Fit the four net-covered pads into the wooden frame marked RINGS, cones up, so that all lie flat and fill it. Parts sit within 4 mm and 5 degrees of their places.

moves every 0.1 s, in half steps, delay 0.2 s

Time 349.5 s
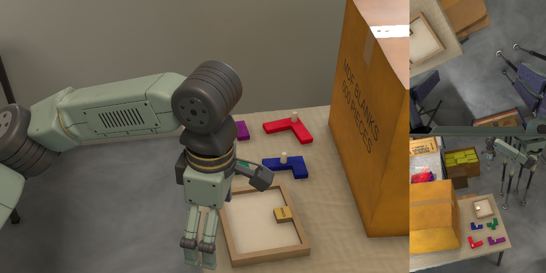C540 R499652375501600499469500405120e423630407

hold
B503499500
B511497500
B522493500
B533490500
B543486500
B551484499
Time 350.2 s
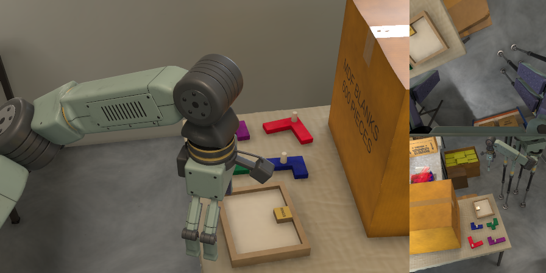C540 R500651383501600500469500405120e424630415

B559482499
B564481499
B566479500
B568479500
B566479500
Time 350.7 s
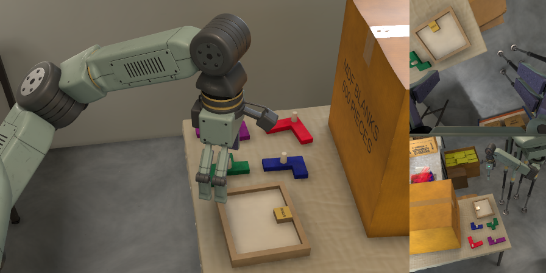C540 R505651414501600499469500405120e430630446

B563480499
B559481499
B553484499
B545487500
B535489500
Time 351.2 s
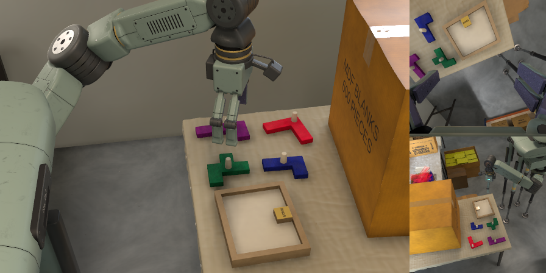C540 R511652447501600499469499405120e436630478

B523493500
B513496500
hold
hold
hold
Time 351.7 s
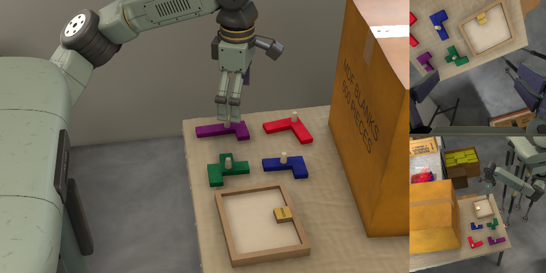C540 R513652459501600499469499405120e437630490

hold
hold
hold
hold
R500524507499506498460
R499550517498514494460
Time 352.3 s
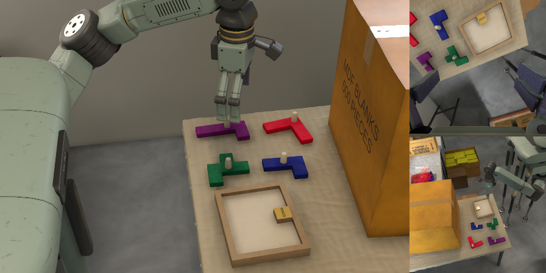C540 R513652458501600499469500405120e437630490

R498570533495524489460
R495578547493536486460
R495584561488548482460e444576561
R496590567487554480460e434574556
R497596572482556481460
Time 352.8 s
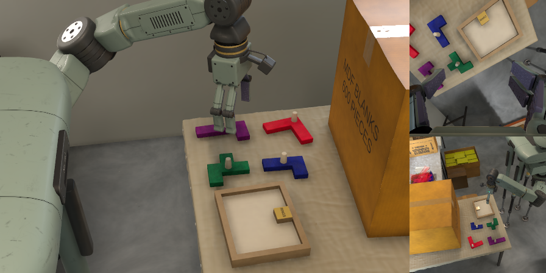C540 R512666465508600495450500414097e429644501

R495598573482556483460
R497592572480556484460
R496584567481552486467
R498574554483542489500
R498564540488532493500
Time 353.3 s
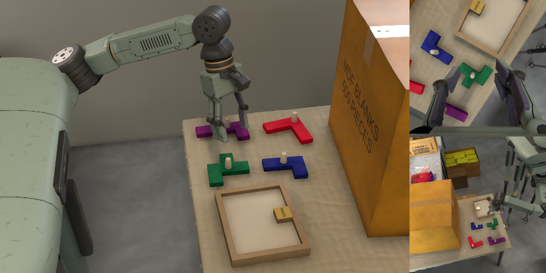C540 R511690484516595472415499448051e418668510

R500546522495520496500
R499528510499510498500
R499512503
R500504500
R500500500
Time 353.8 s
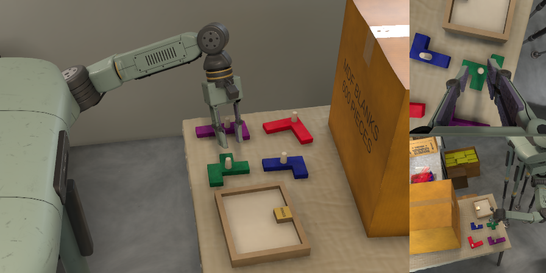C540 R511703491513591462406500467032e417676511

hold
R500502500
R499512498
R496522498
R492534496
R489540495
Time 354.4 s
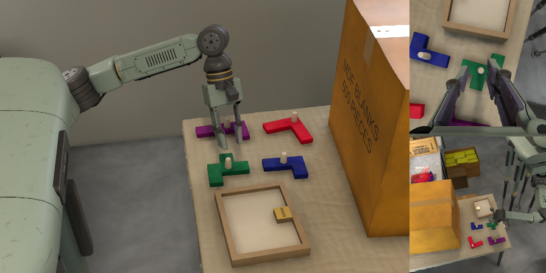C540 R511705491513592462406500467032e417677511

R492542496
R496538498500500500496
R499534498
R500524500500500500492
R501516502
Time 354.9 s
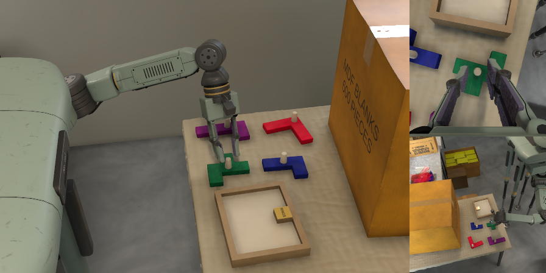C540 R509715490513592462406500467030e414683511

R500510500
hold
hold
hold
R500500500500500500476
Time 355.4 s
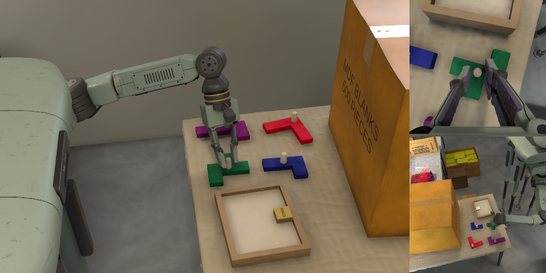C540 R509718490513592462406500467024e414684511

hold
hold
hold
hold
hold
hold
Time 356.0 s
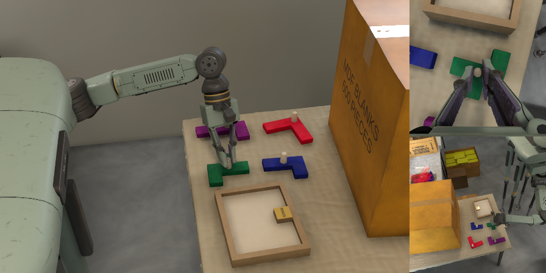C540 R509718490513592462406500467014e414684511

hold
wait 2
R501482497500494500500
R503462493500484500500
R506442487500468500500
R508436483500456500500
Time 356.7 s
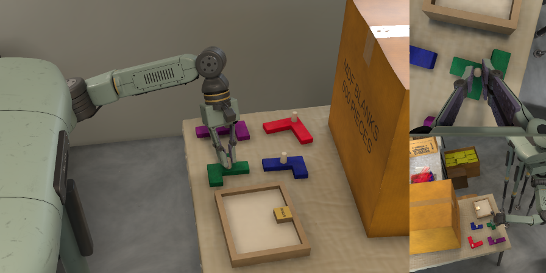C540 R509716490514592462407500464014e413682511

R511448476499442498500
R511472473499436498500e474488505
R512490471499430498500
R512496471499432498500
R513500470497430499500
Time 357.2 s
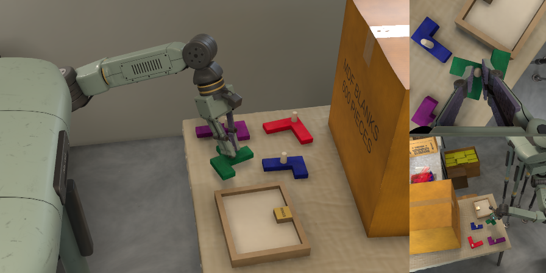C540 R512704484530591473433501426014e408677513

R513500470497430499500
R513500470500430500500
R513498470500430500500e526466495
R513500470500430500500e539466491
R513500470499432498500e551466486
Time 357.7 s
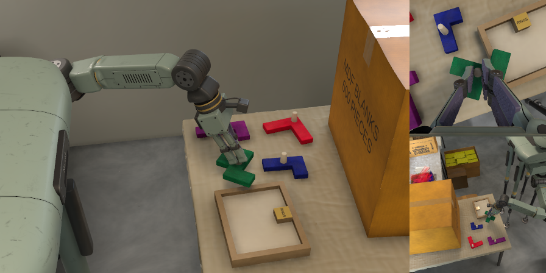C540 R515704476541591496488501401014e410668512

R513500470500430500500
R513498470500430500500
R515500471500430500500
R515498471502432499500
R515500471502430499500
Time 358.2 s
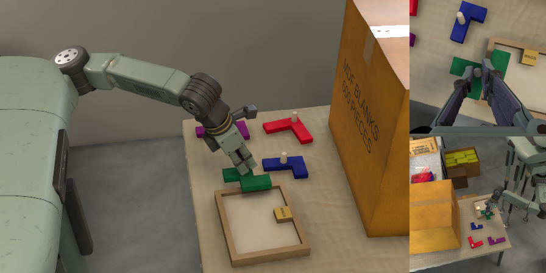C540 R519704469536591520548501412014e425659507

R516500470500430500500
R516500470500430500500e576470448
R516498470500432500500e568460443
R516498470502430499500e567470441
R515500471502430499500e561472440
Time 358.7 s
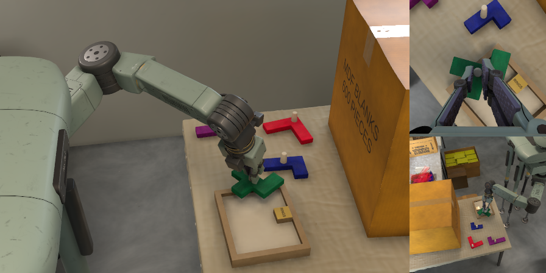C540 R523704461518591538590501456014e445651495

R515504471502432499500e556474439
R516502473499432498500e554484440
R515508476500438500500e546500450
R513516480500448500500e538494453
R509518484502462499500e524494467
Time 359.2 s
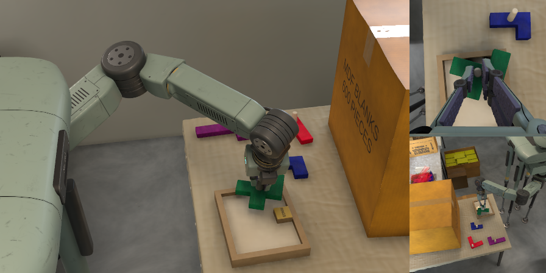C540 R527705454492590542599501516014e460646480

R505512489501476497500
hold
hold
R500500500500500500500
hold
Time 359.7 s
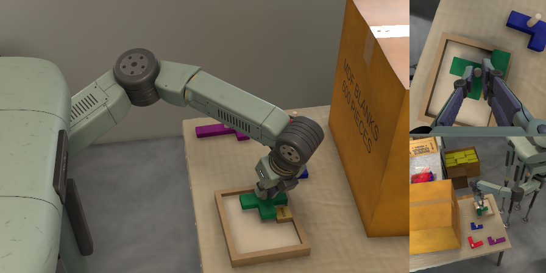C540 R529708451482590539592501540014e463646475

hold
R500502500
R498504501
R498506501
R500506500
R500506500
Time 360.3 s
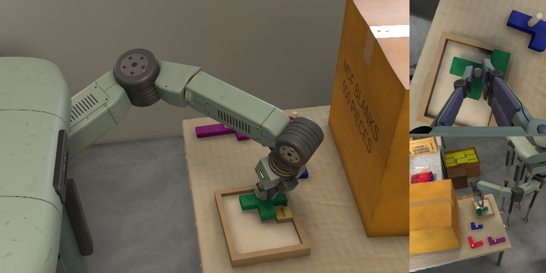C540 R528709451482590539592501540014e463647475

R500506500
R500508500
R501508497500502500500
R501506497
R502506499
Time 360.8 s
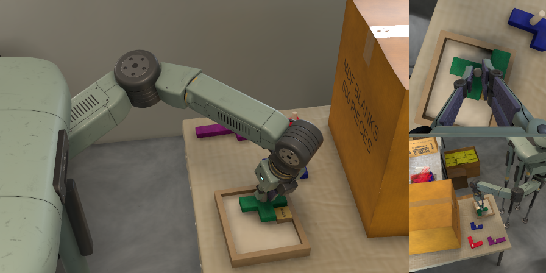C540 R528711451482590539592501540014e463647475

R501506502497500499500
R501508502496500498500
R499508503496500498500
R499506503496498498500
R499504503
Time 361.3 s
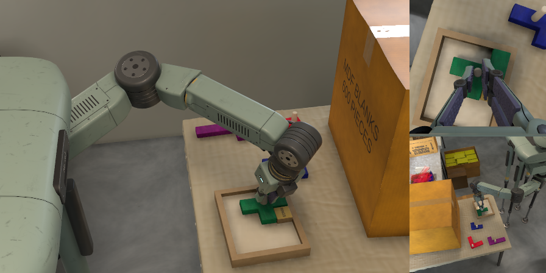C540 R529713451483591538592500539014e463648476

R500504500
hold
hold
hold
R500500500500500500511
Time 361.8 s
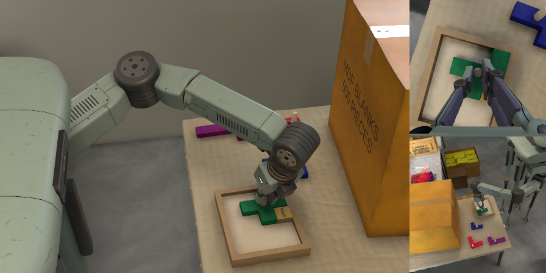C540 R529713451484592537591500540014e463649477

hold
hold
hold
hold
hold
R500494500
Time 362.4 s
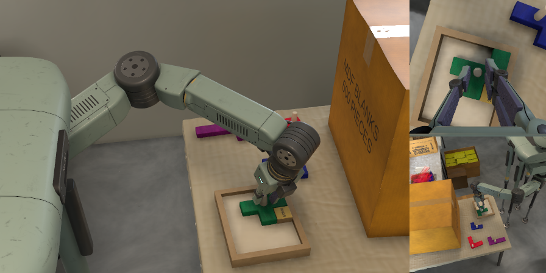C540 R529713451484592537591500540025e463649477

R500480500
R501464502
R503454505
R508458516500502500507
R514474536501506502500
R526488562503508501500
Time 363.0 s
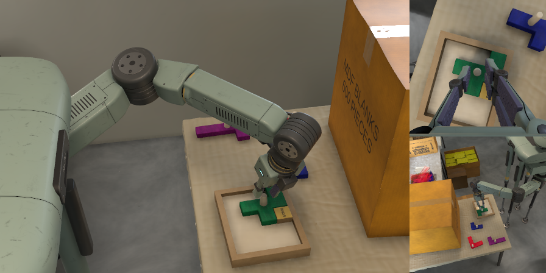C540 R529706452484592537592500540025e462645476

R537498586503510501500
R543502601503512501500
R546502609504512499500
R545506604504512499500
R542510597504512499500
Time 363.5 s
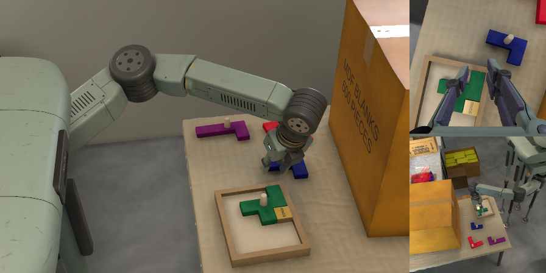C540 R537704471486591539595501533032e461646478

R532514574504510499500
R523514549504508499500
R513510527
hold
hold
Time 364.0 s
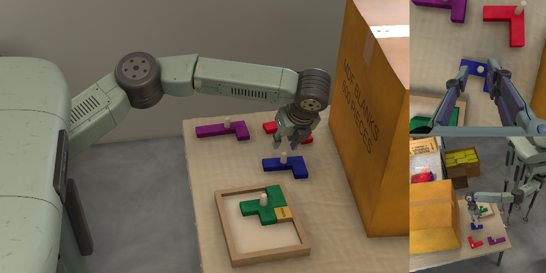C540 R546706491489590543597501525032e463650477

hold
hold
hold
R502500499
hold
hold
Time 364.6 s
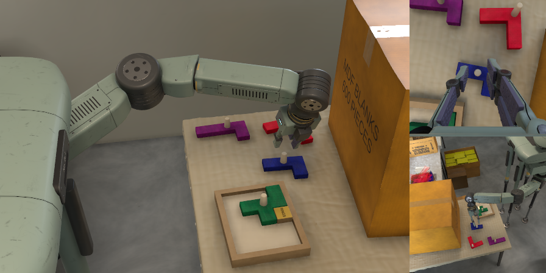C540 R546706491489589543597500525032e463650477

hold
R500512500
R500524500
R500536500
R500540500500500500496
R500536500
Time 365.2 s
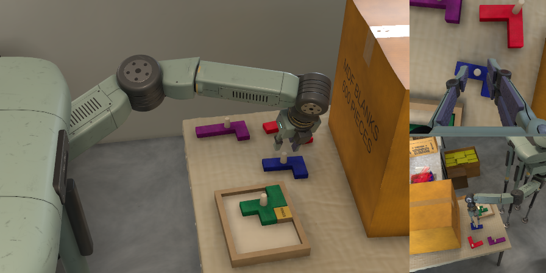C540 R546711491489589543597500525032e463652478

R500530500500500500492
R500518500
R500512500
hold
R500502500
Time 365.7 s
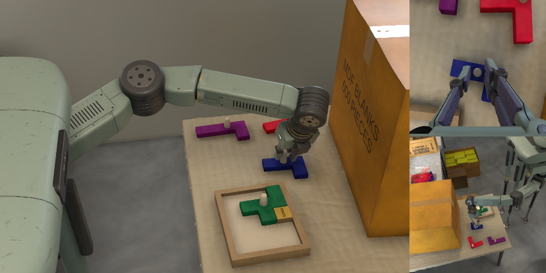C540 R546717491489589543597500525024e464655478

R500500500500500500476
hold
hold
hold
hold
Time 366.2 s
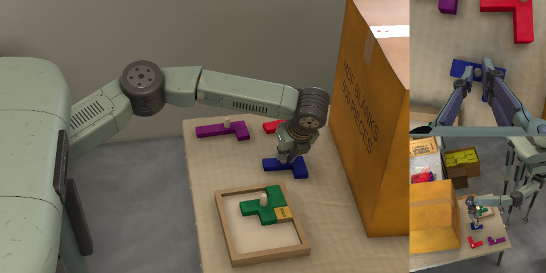C540 R546718491489589543597500525015e464656478

hold
hold
hold
R499482496500508500500
R498458489500516500500
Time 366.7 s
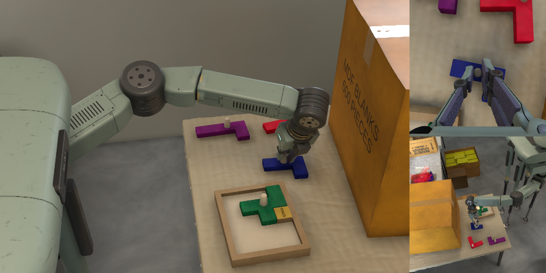C540 R546718491489589543597500525014e464656478

R493430478500532500500
R489418469500546500500
R488420460500560500500
R486434457498566501500
R486464454498570501500e448494544
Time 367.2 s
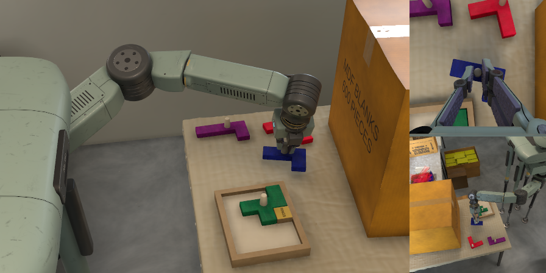C540 R544702485504589545600500493014e455644483

R486486454498570501500e454516547
R486500457498570501500
R485500455500572500500
R486502454500572500500
R487502456498570501500
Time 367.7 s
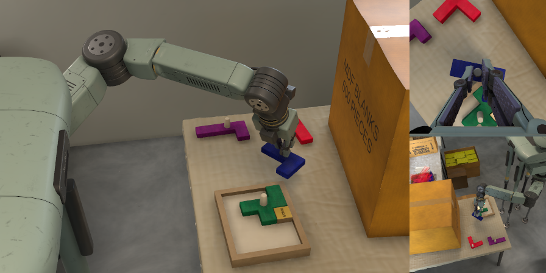C540 R540697473529589534576500435014e442644494

R487500456498570501500
R486500457498572501500
R487500456500572500500
R488500457500570500500
R487502456500570500500
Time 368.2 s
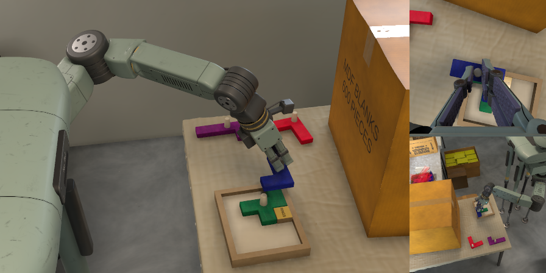C540 R537697462543590511523500403014e433649501

R487500456498570501500
R488500457498570501500
R490500456498572501500
R489500454499572498500
R489502454500572500500
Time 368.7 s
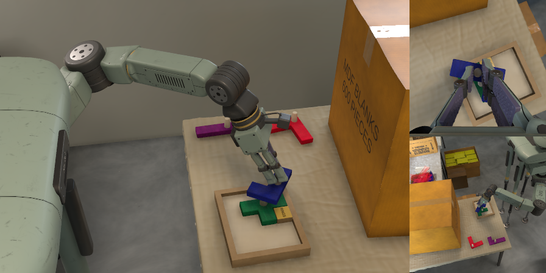C540 R534697450541590482461500408014e431658504

R489504454500572500500
R490512456500570500500
R491530458500566500500
R491546465500556500500
R493550476500540500500e526546488
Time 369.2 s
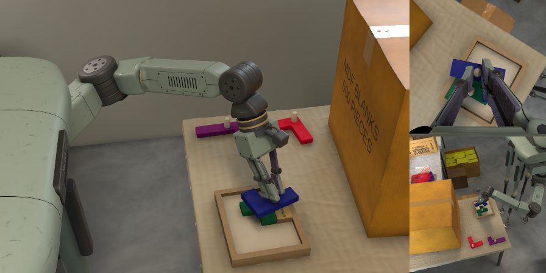C540 R531700439523589462415500448014e439667502

R496542486500524500500e516536495
R500524493
R501510497
hold
hold
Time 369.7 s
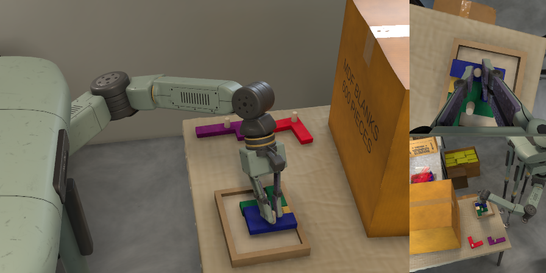C540 R531708435515589458406499466014e442674500

R499502498
R498506497
R498508497
R499506498
R500506500
R498506501
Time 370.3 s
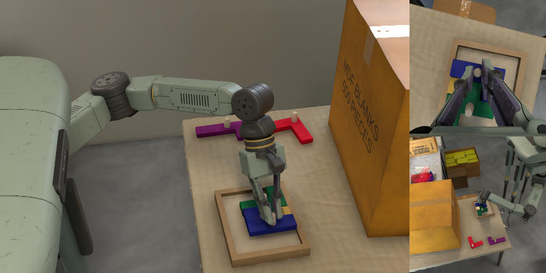C540 R530709435515589458406500466014e442674500

R499508503
R501506502
R501508502
R500508500
R500508500
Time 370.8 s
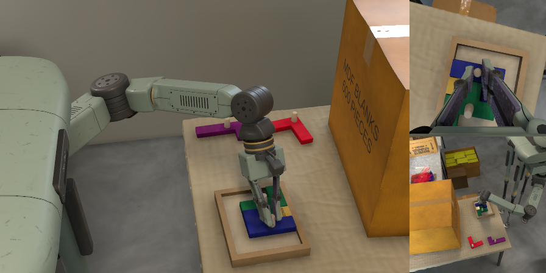C540 R530711435515589458406500466014e442675500

R501508502
R501506502
R501504502
hold
hold
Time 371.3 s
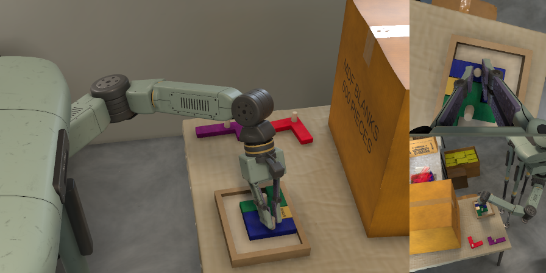C540 R530713435515589458406500466014e442676500

hold
R500500500500500500511
hold
hold
hold
R500490500
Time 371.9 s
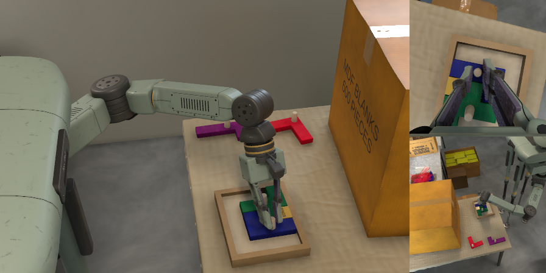C540 R530713435515589458406500466024e442676500

R500472500
R502450506500496500500
R507436517500492500500
R512438540500482500507
R517462566500470500500
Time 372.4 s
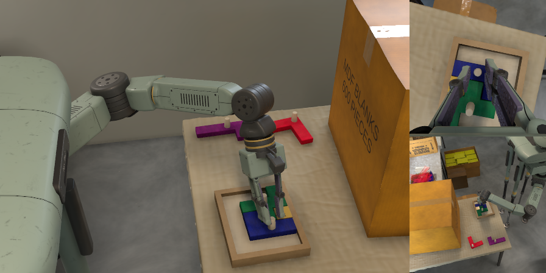C540 R531706436516589458407500464025e442672500

R525484592499460498500
R530496610499452498500
R531500619500448500500
R533500622500444500500
R533500622499444498500
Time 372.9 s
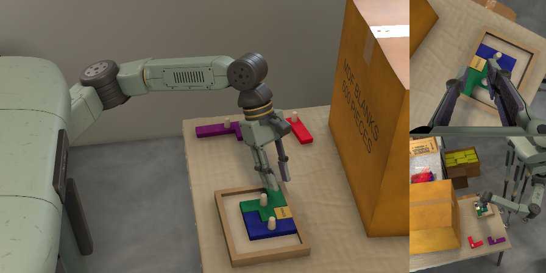C540 R536699457528589465422500437032e434667504

R535500621501446497500
R533500619502446499500
R533500619502446499500
R532500618502446499500
R535502621502444499500
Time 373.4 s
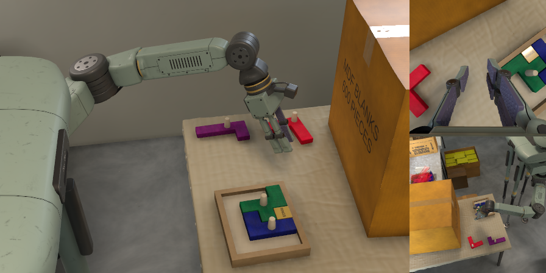C540 R545699488542589482461499408032e431664505

R535502618502446499500
R535504618502446499500
R533514612502448499500
R530528600502454499500
R523534578502464499500
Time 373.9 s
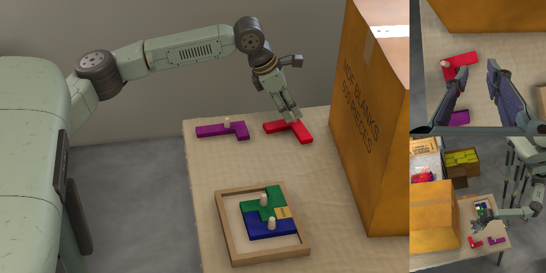C540 R553700519546589503508499400032e439661501

R515532552502474499500
R510522527502486499500
R507512510
hold
R500500500502500499500
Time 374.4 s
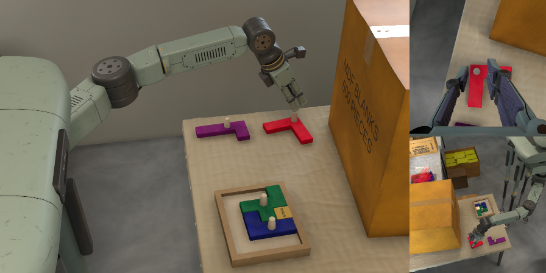C540 R558706534544589514532499405032e446663497

hold
hold
R502510499
R502524499
R502536499
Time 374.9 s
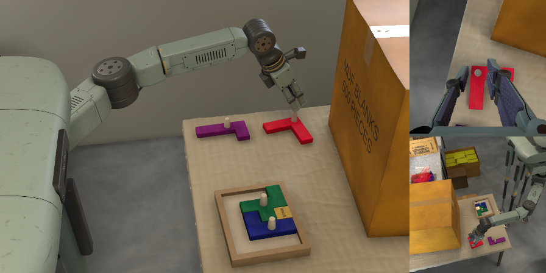C540 R558707535544588515532500405032e445664498

R502540499500500500496
R500536500
R500528500500500500493
R500518500
R500512500
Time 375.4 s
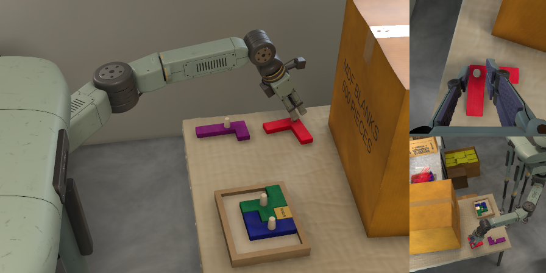C540 R558715534544588515532500405027e445668498

R500506500
hold
hold
R500500500500500500476
hold
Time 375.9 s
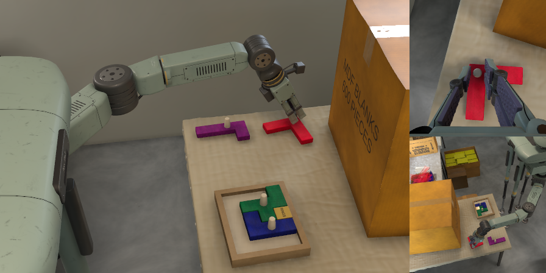C540 R558718534544588515532500405024e445669498

hold
hold
hold
hold
hold
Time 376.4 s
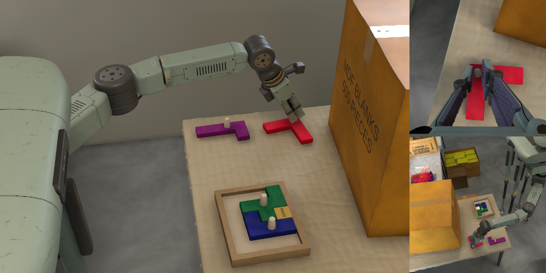C540 R558718534544588515532500405014e445669498

hold
R498488497500498500500
R496474491500496500500
R485456474500486500500
R470448455500476500500e460468519
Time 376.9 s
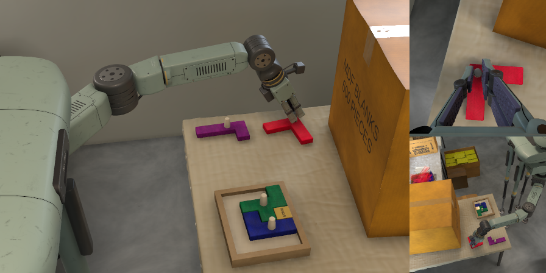C540 R558716534544588516533500406014e444667499

R453446428500462500500
R439454408499452498500
R434472397499446498500
R432490394498442501500
R430498390498440501500
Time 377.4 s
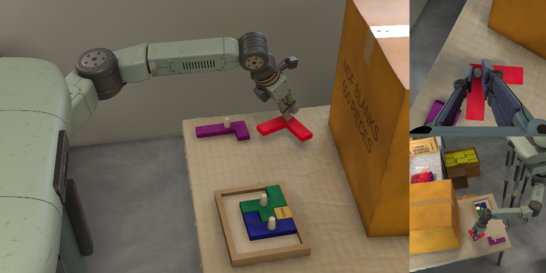C540 R548704518540587528559500419014e432656503

R430500390498440501500
R430500390498440501500
R431502392498440501500
R432500394500442500500
R432502394501442502500
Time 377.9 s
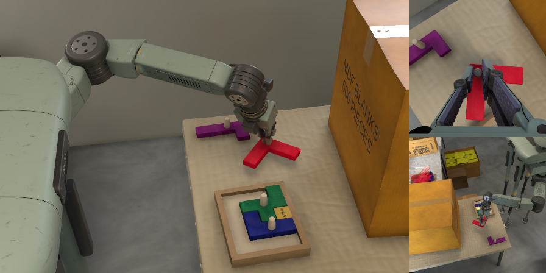C540 R530704490521587544591498459014e435647499

R435504394501442502500
R437510398501444502500
R446512416498454501500
R461514437498466501500e529496476
R477514462498478501500e518488481
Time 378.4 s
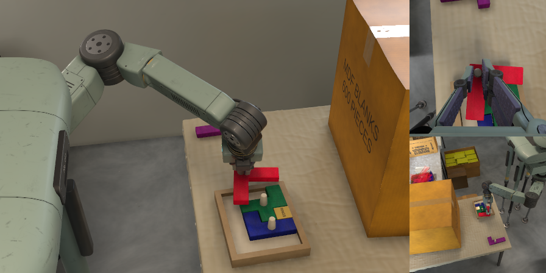C540 R513705464499587550600498507014e446644491

R491510482e507482486
R497504495498496501500
hold
R500500500
hold
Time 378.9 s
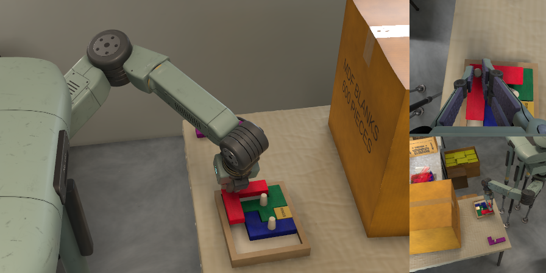C540 R509707457491587549598498521014e448642488

hold
R499504498
R499506498500498500500
R499506498
R500506500
R500506500
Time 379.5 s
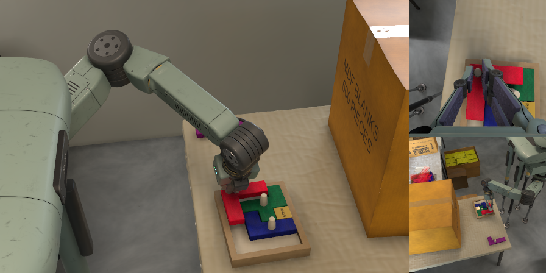C540 R509708457491587548598498521014e449642488

R500506500500498500500
R502504499
R502504499502498499500
R502506499
R502506499
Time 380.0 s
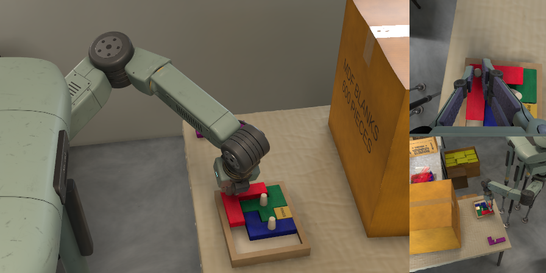C540 R509710457490587548597499522014e450643488

R502506499
R502506499
R501506502497502499500
R501506502496502501500
R499508503494502502500
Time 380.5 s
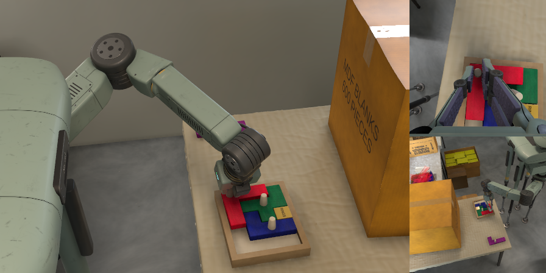C540 R509711457490587549597498523014e450644488

R499508503495500503500
R499506503
R499504503
R500502500500502500500
hold
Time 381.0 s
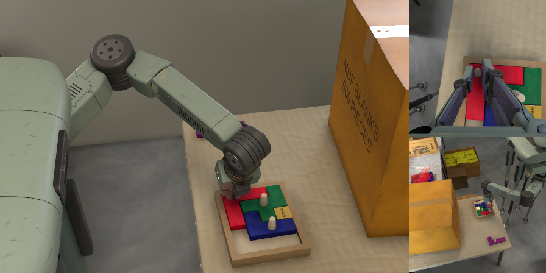C540 R509713457489588546598500522014e449645489

hold
R500502500500500500511
hold
hold
hold
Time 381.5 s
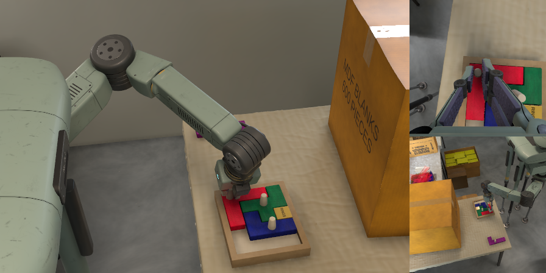C540 R509713457490588546598500521016e449645489

R501498502
R501488504
R499474510
R501460531
R502454554500500500507
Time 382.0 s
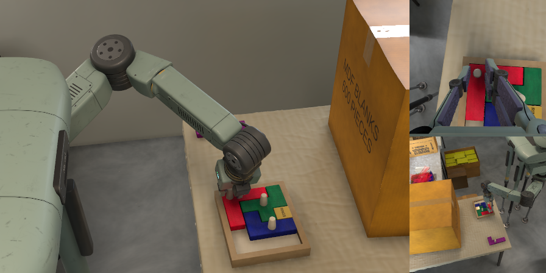C540 R509712458490588546598500521025e448644489

R503464584
R505478609497500499500
R505492624
R505498626
R505500626499500498500
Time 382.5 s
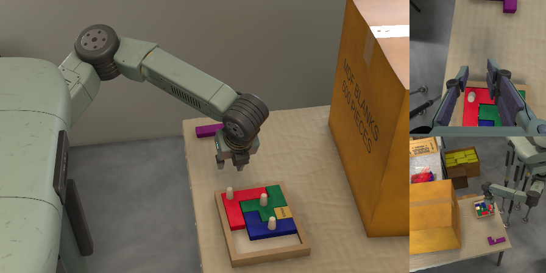C540 R510704477490589545598500521032e437641496

R506500628
R504502629499500498500
R505506626
R505510617
R505512598500502500500
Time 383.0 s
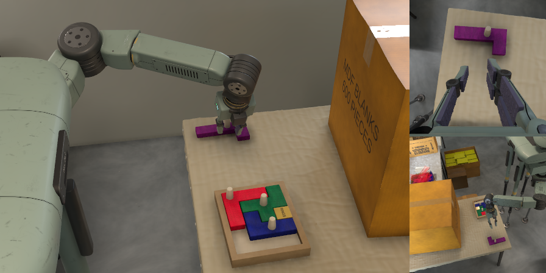C540 R511704510490590543598500522032e428644502

R504514572
R502510542
R502506518
hold
hold
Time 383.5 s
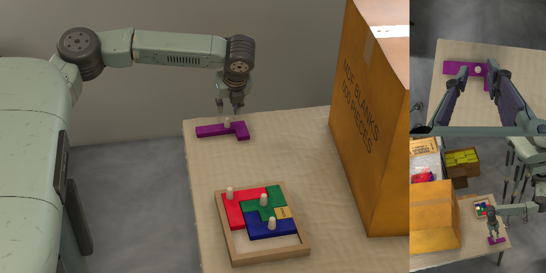C540 R512706530490590542598501521032e427647503

hold
R500512500
R500524500
R500536500
R500538500499500498496
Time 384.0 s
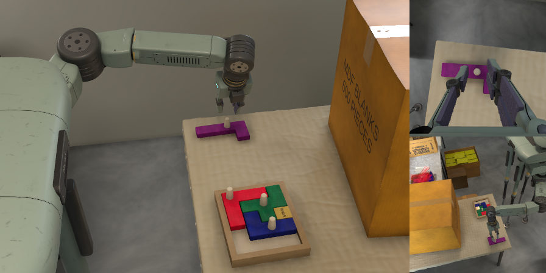C540 R512708530491590543598500521032e427649504

R500536500
R500530500500500500493
R500520500
R500512500
R500506500
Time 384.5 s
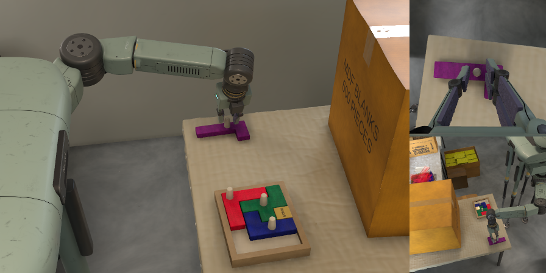C540 R512717530491590543598500521024e428652505

hold
hold
R500498500500500500476
R500500500
hold
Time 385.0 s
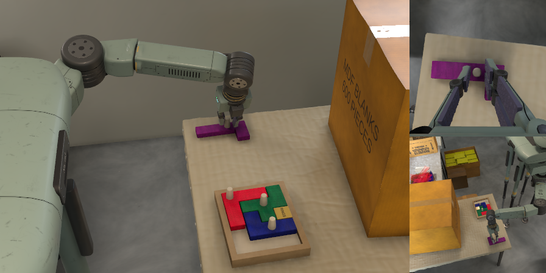C540 R512718530491590543598500521024e428653505

hold
hold
hold
hold
hold
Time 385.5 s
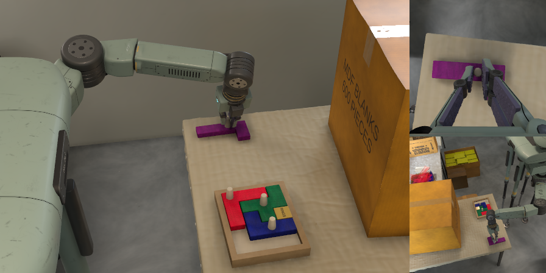C540 R512718530491590543598500521014e428653505

R502482492500506500500
R503460479500516500500
R502430460499532498500
R504418445499548498500
R506418429500560500500
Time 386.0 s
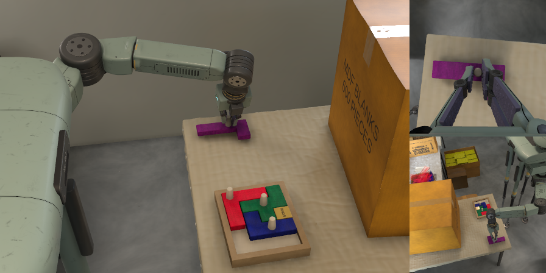C540 R512712527494590543599500513014e424648505

R506434419498568501500e456490510
R507458416498572501500e460522519
R507482416497574499500e467530519
R509498415497572499500
R509500415497572499500
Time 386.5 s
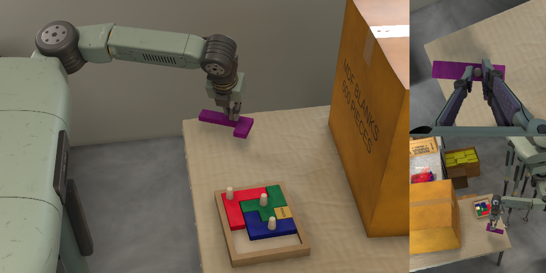C540 R514696508519590539590499457014e414646507

R510500414497574499500
R509500415498574501500
R508500418498572501500
R509502415497574499500
R510502414497574499500
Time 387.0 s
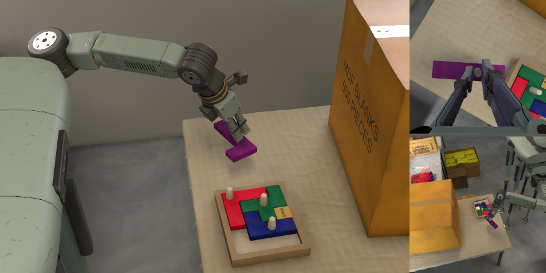C540 R516696486538591519546499411014e410651510

R510500417498574501500
R511498416498574501500
R511500416498574501500e538540499
R511500416498574501500
R511500416498574501500
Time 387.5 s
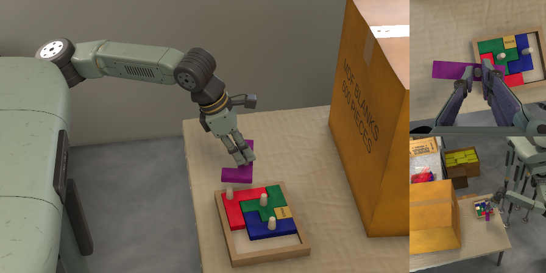C540 R518696464541591490483497402014e416660510

R513500415500574500500
R511500416500572500500
R512500413498574501500
R511500418498572501500
R511506426500566500500
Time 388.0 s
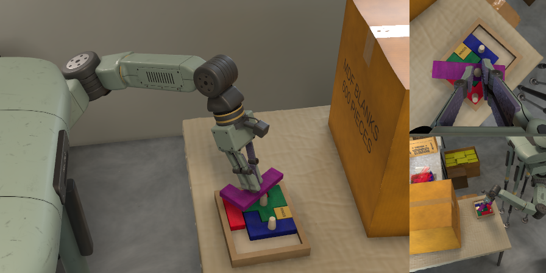C540 R521696442525591467426496433014e433666505

R509512434500556500500
R507530452500540500500
R505546471500524500500
R501550487500512500500
R499542496
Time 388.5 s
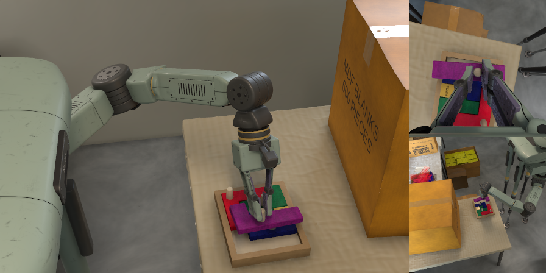C540 R524700426506591459403495476014e447670497

R500522500
hold
hold
hold
hold
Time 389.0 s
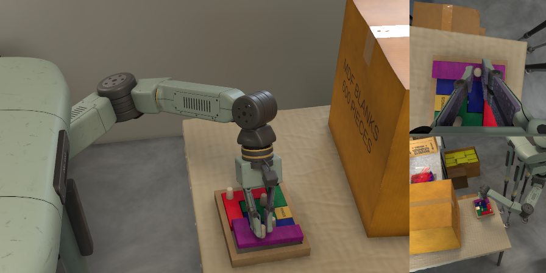C540 R524707425505591459402495479014e447673497

R499502498
R498506497
R498508497
R497508499
R498506501500498500500
R498506501
R500506500500498500500
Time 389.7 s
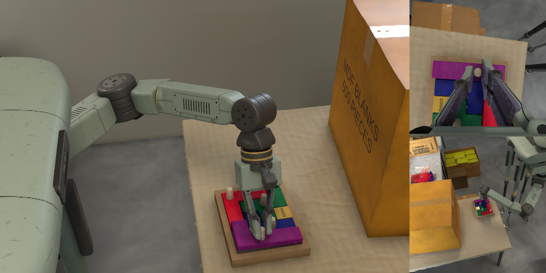C540 R523709424505591459402495479014e446674497

R500508500500498500500
R502508499
R503506501
R503506501
R500508500499502498500
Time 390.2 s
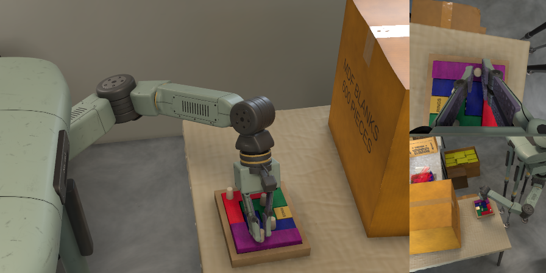C540 R524711425506591459403495477014e446675498

R498510501498502494500e490518507
R497510502496500491500e481526510
R497508502497500492500
R500504500
hold
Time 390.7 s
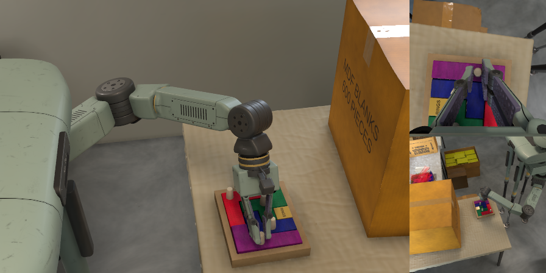C540 R523713425509590457403499478014e444679499

R500502500
hold
hold
R502502499500500500511
hold
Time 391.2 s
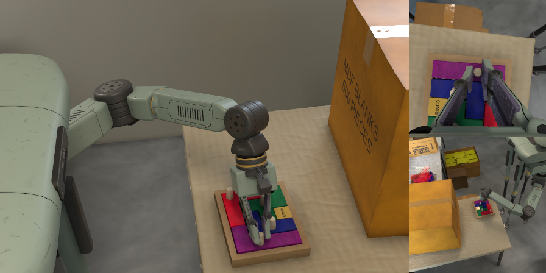C540 R523713425510590457402500478014e443679499

hold
hold
hold
hold
R500494500
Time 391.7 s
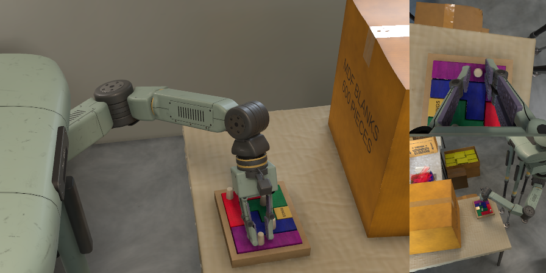C540 R523713425510590457402500478025e444679499

R498482501
R500464500
R500448500
R493434500500496500540
R480422499500488500540
R461420499500474500540
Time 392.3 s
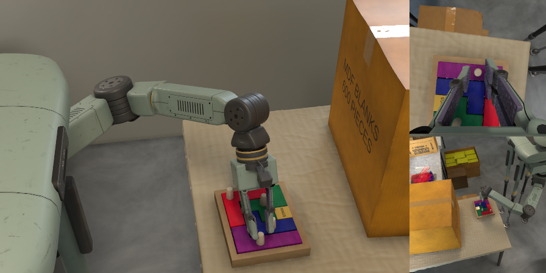C540 R523705425510590457403500478025e444673499

R440422499500460500539
R425430499500452500500
R420442498498448501500
R432460499498456501500
R448474501498466501500e456472513
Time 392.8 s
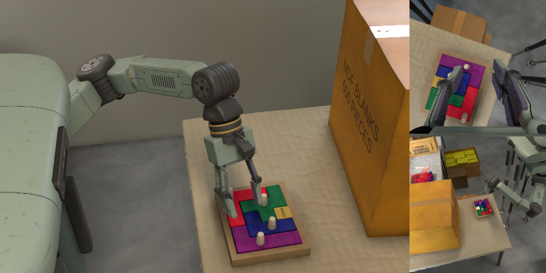C540 R510686425523590463414501450061e431660505

R468486499498480501500e476488507
hold
hold
hold
hold
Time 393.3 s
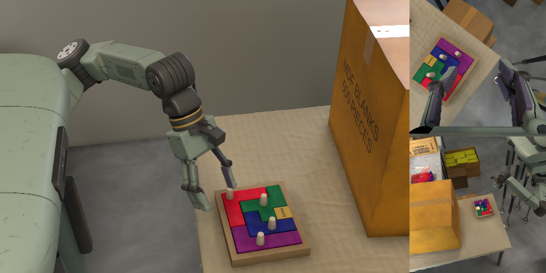C540 R500681424530590468427500432070e424656507

hold
hold
hold
hold
hold
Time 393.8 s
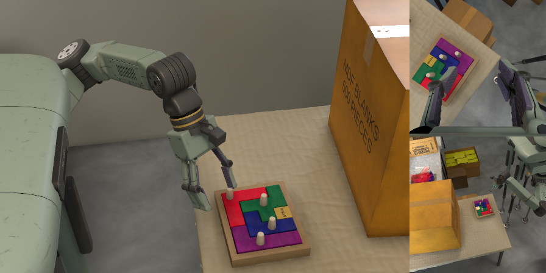C540 R500681425530590467426500432070e424656507

hold
hold
hold
hold
hold
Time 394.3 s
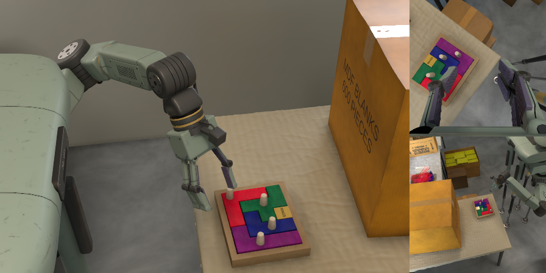C540 R500681425530590467426500432070e424656507

done
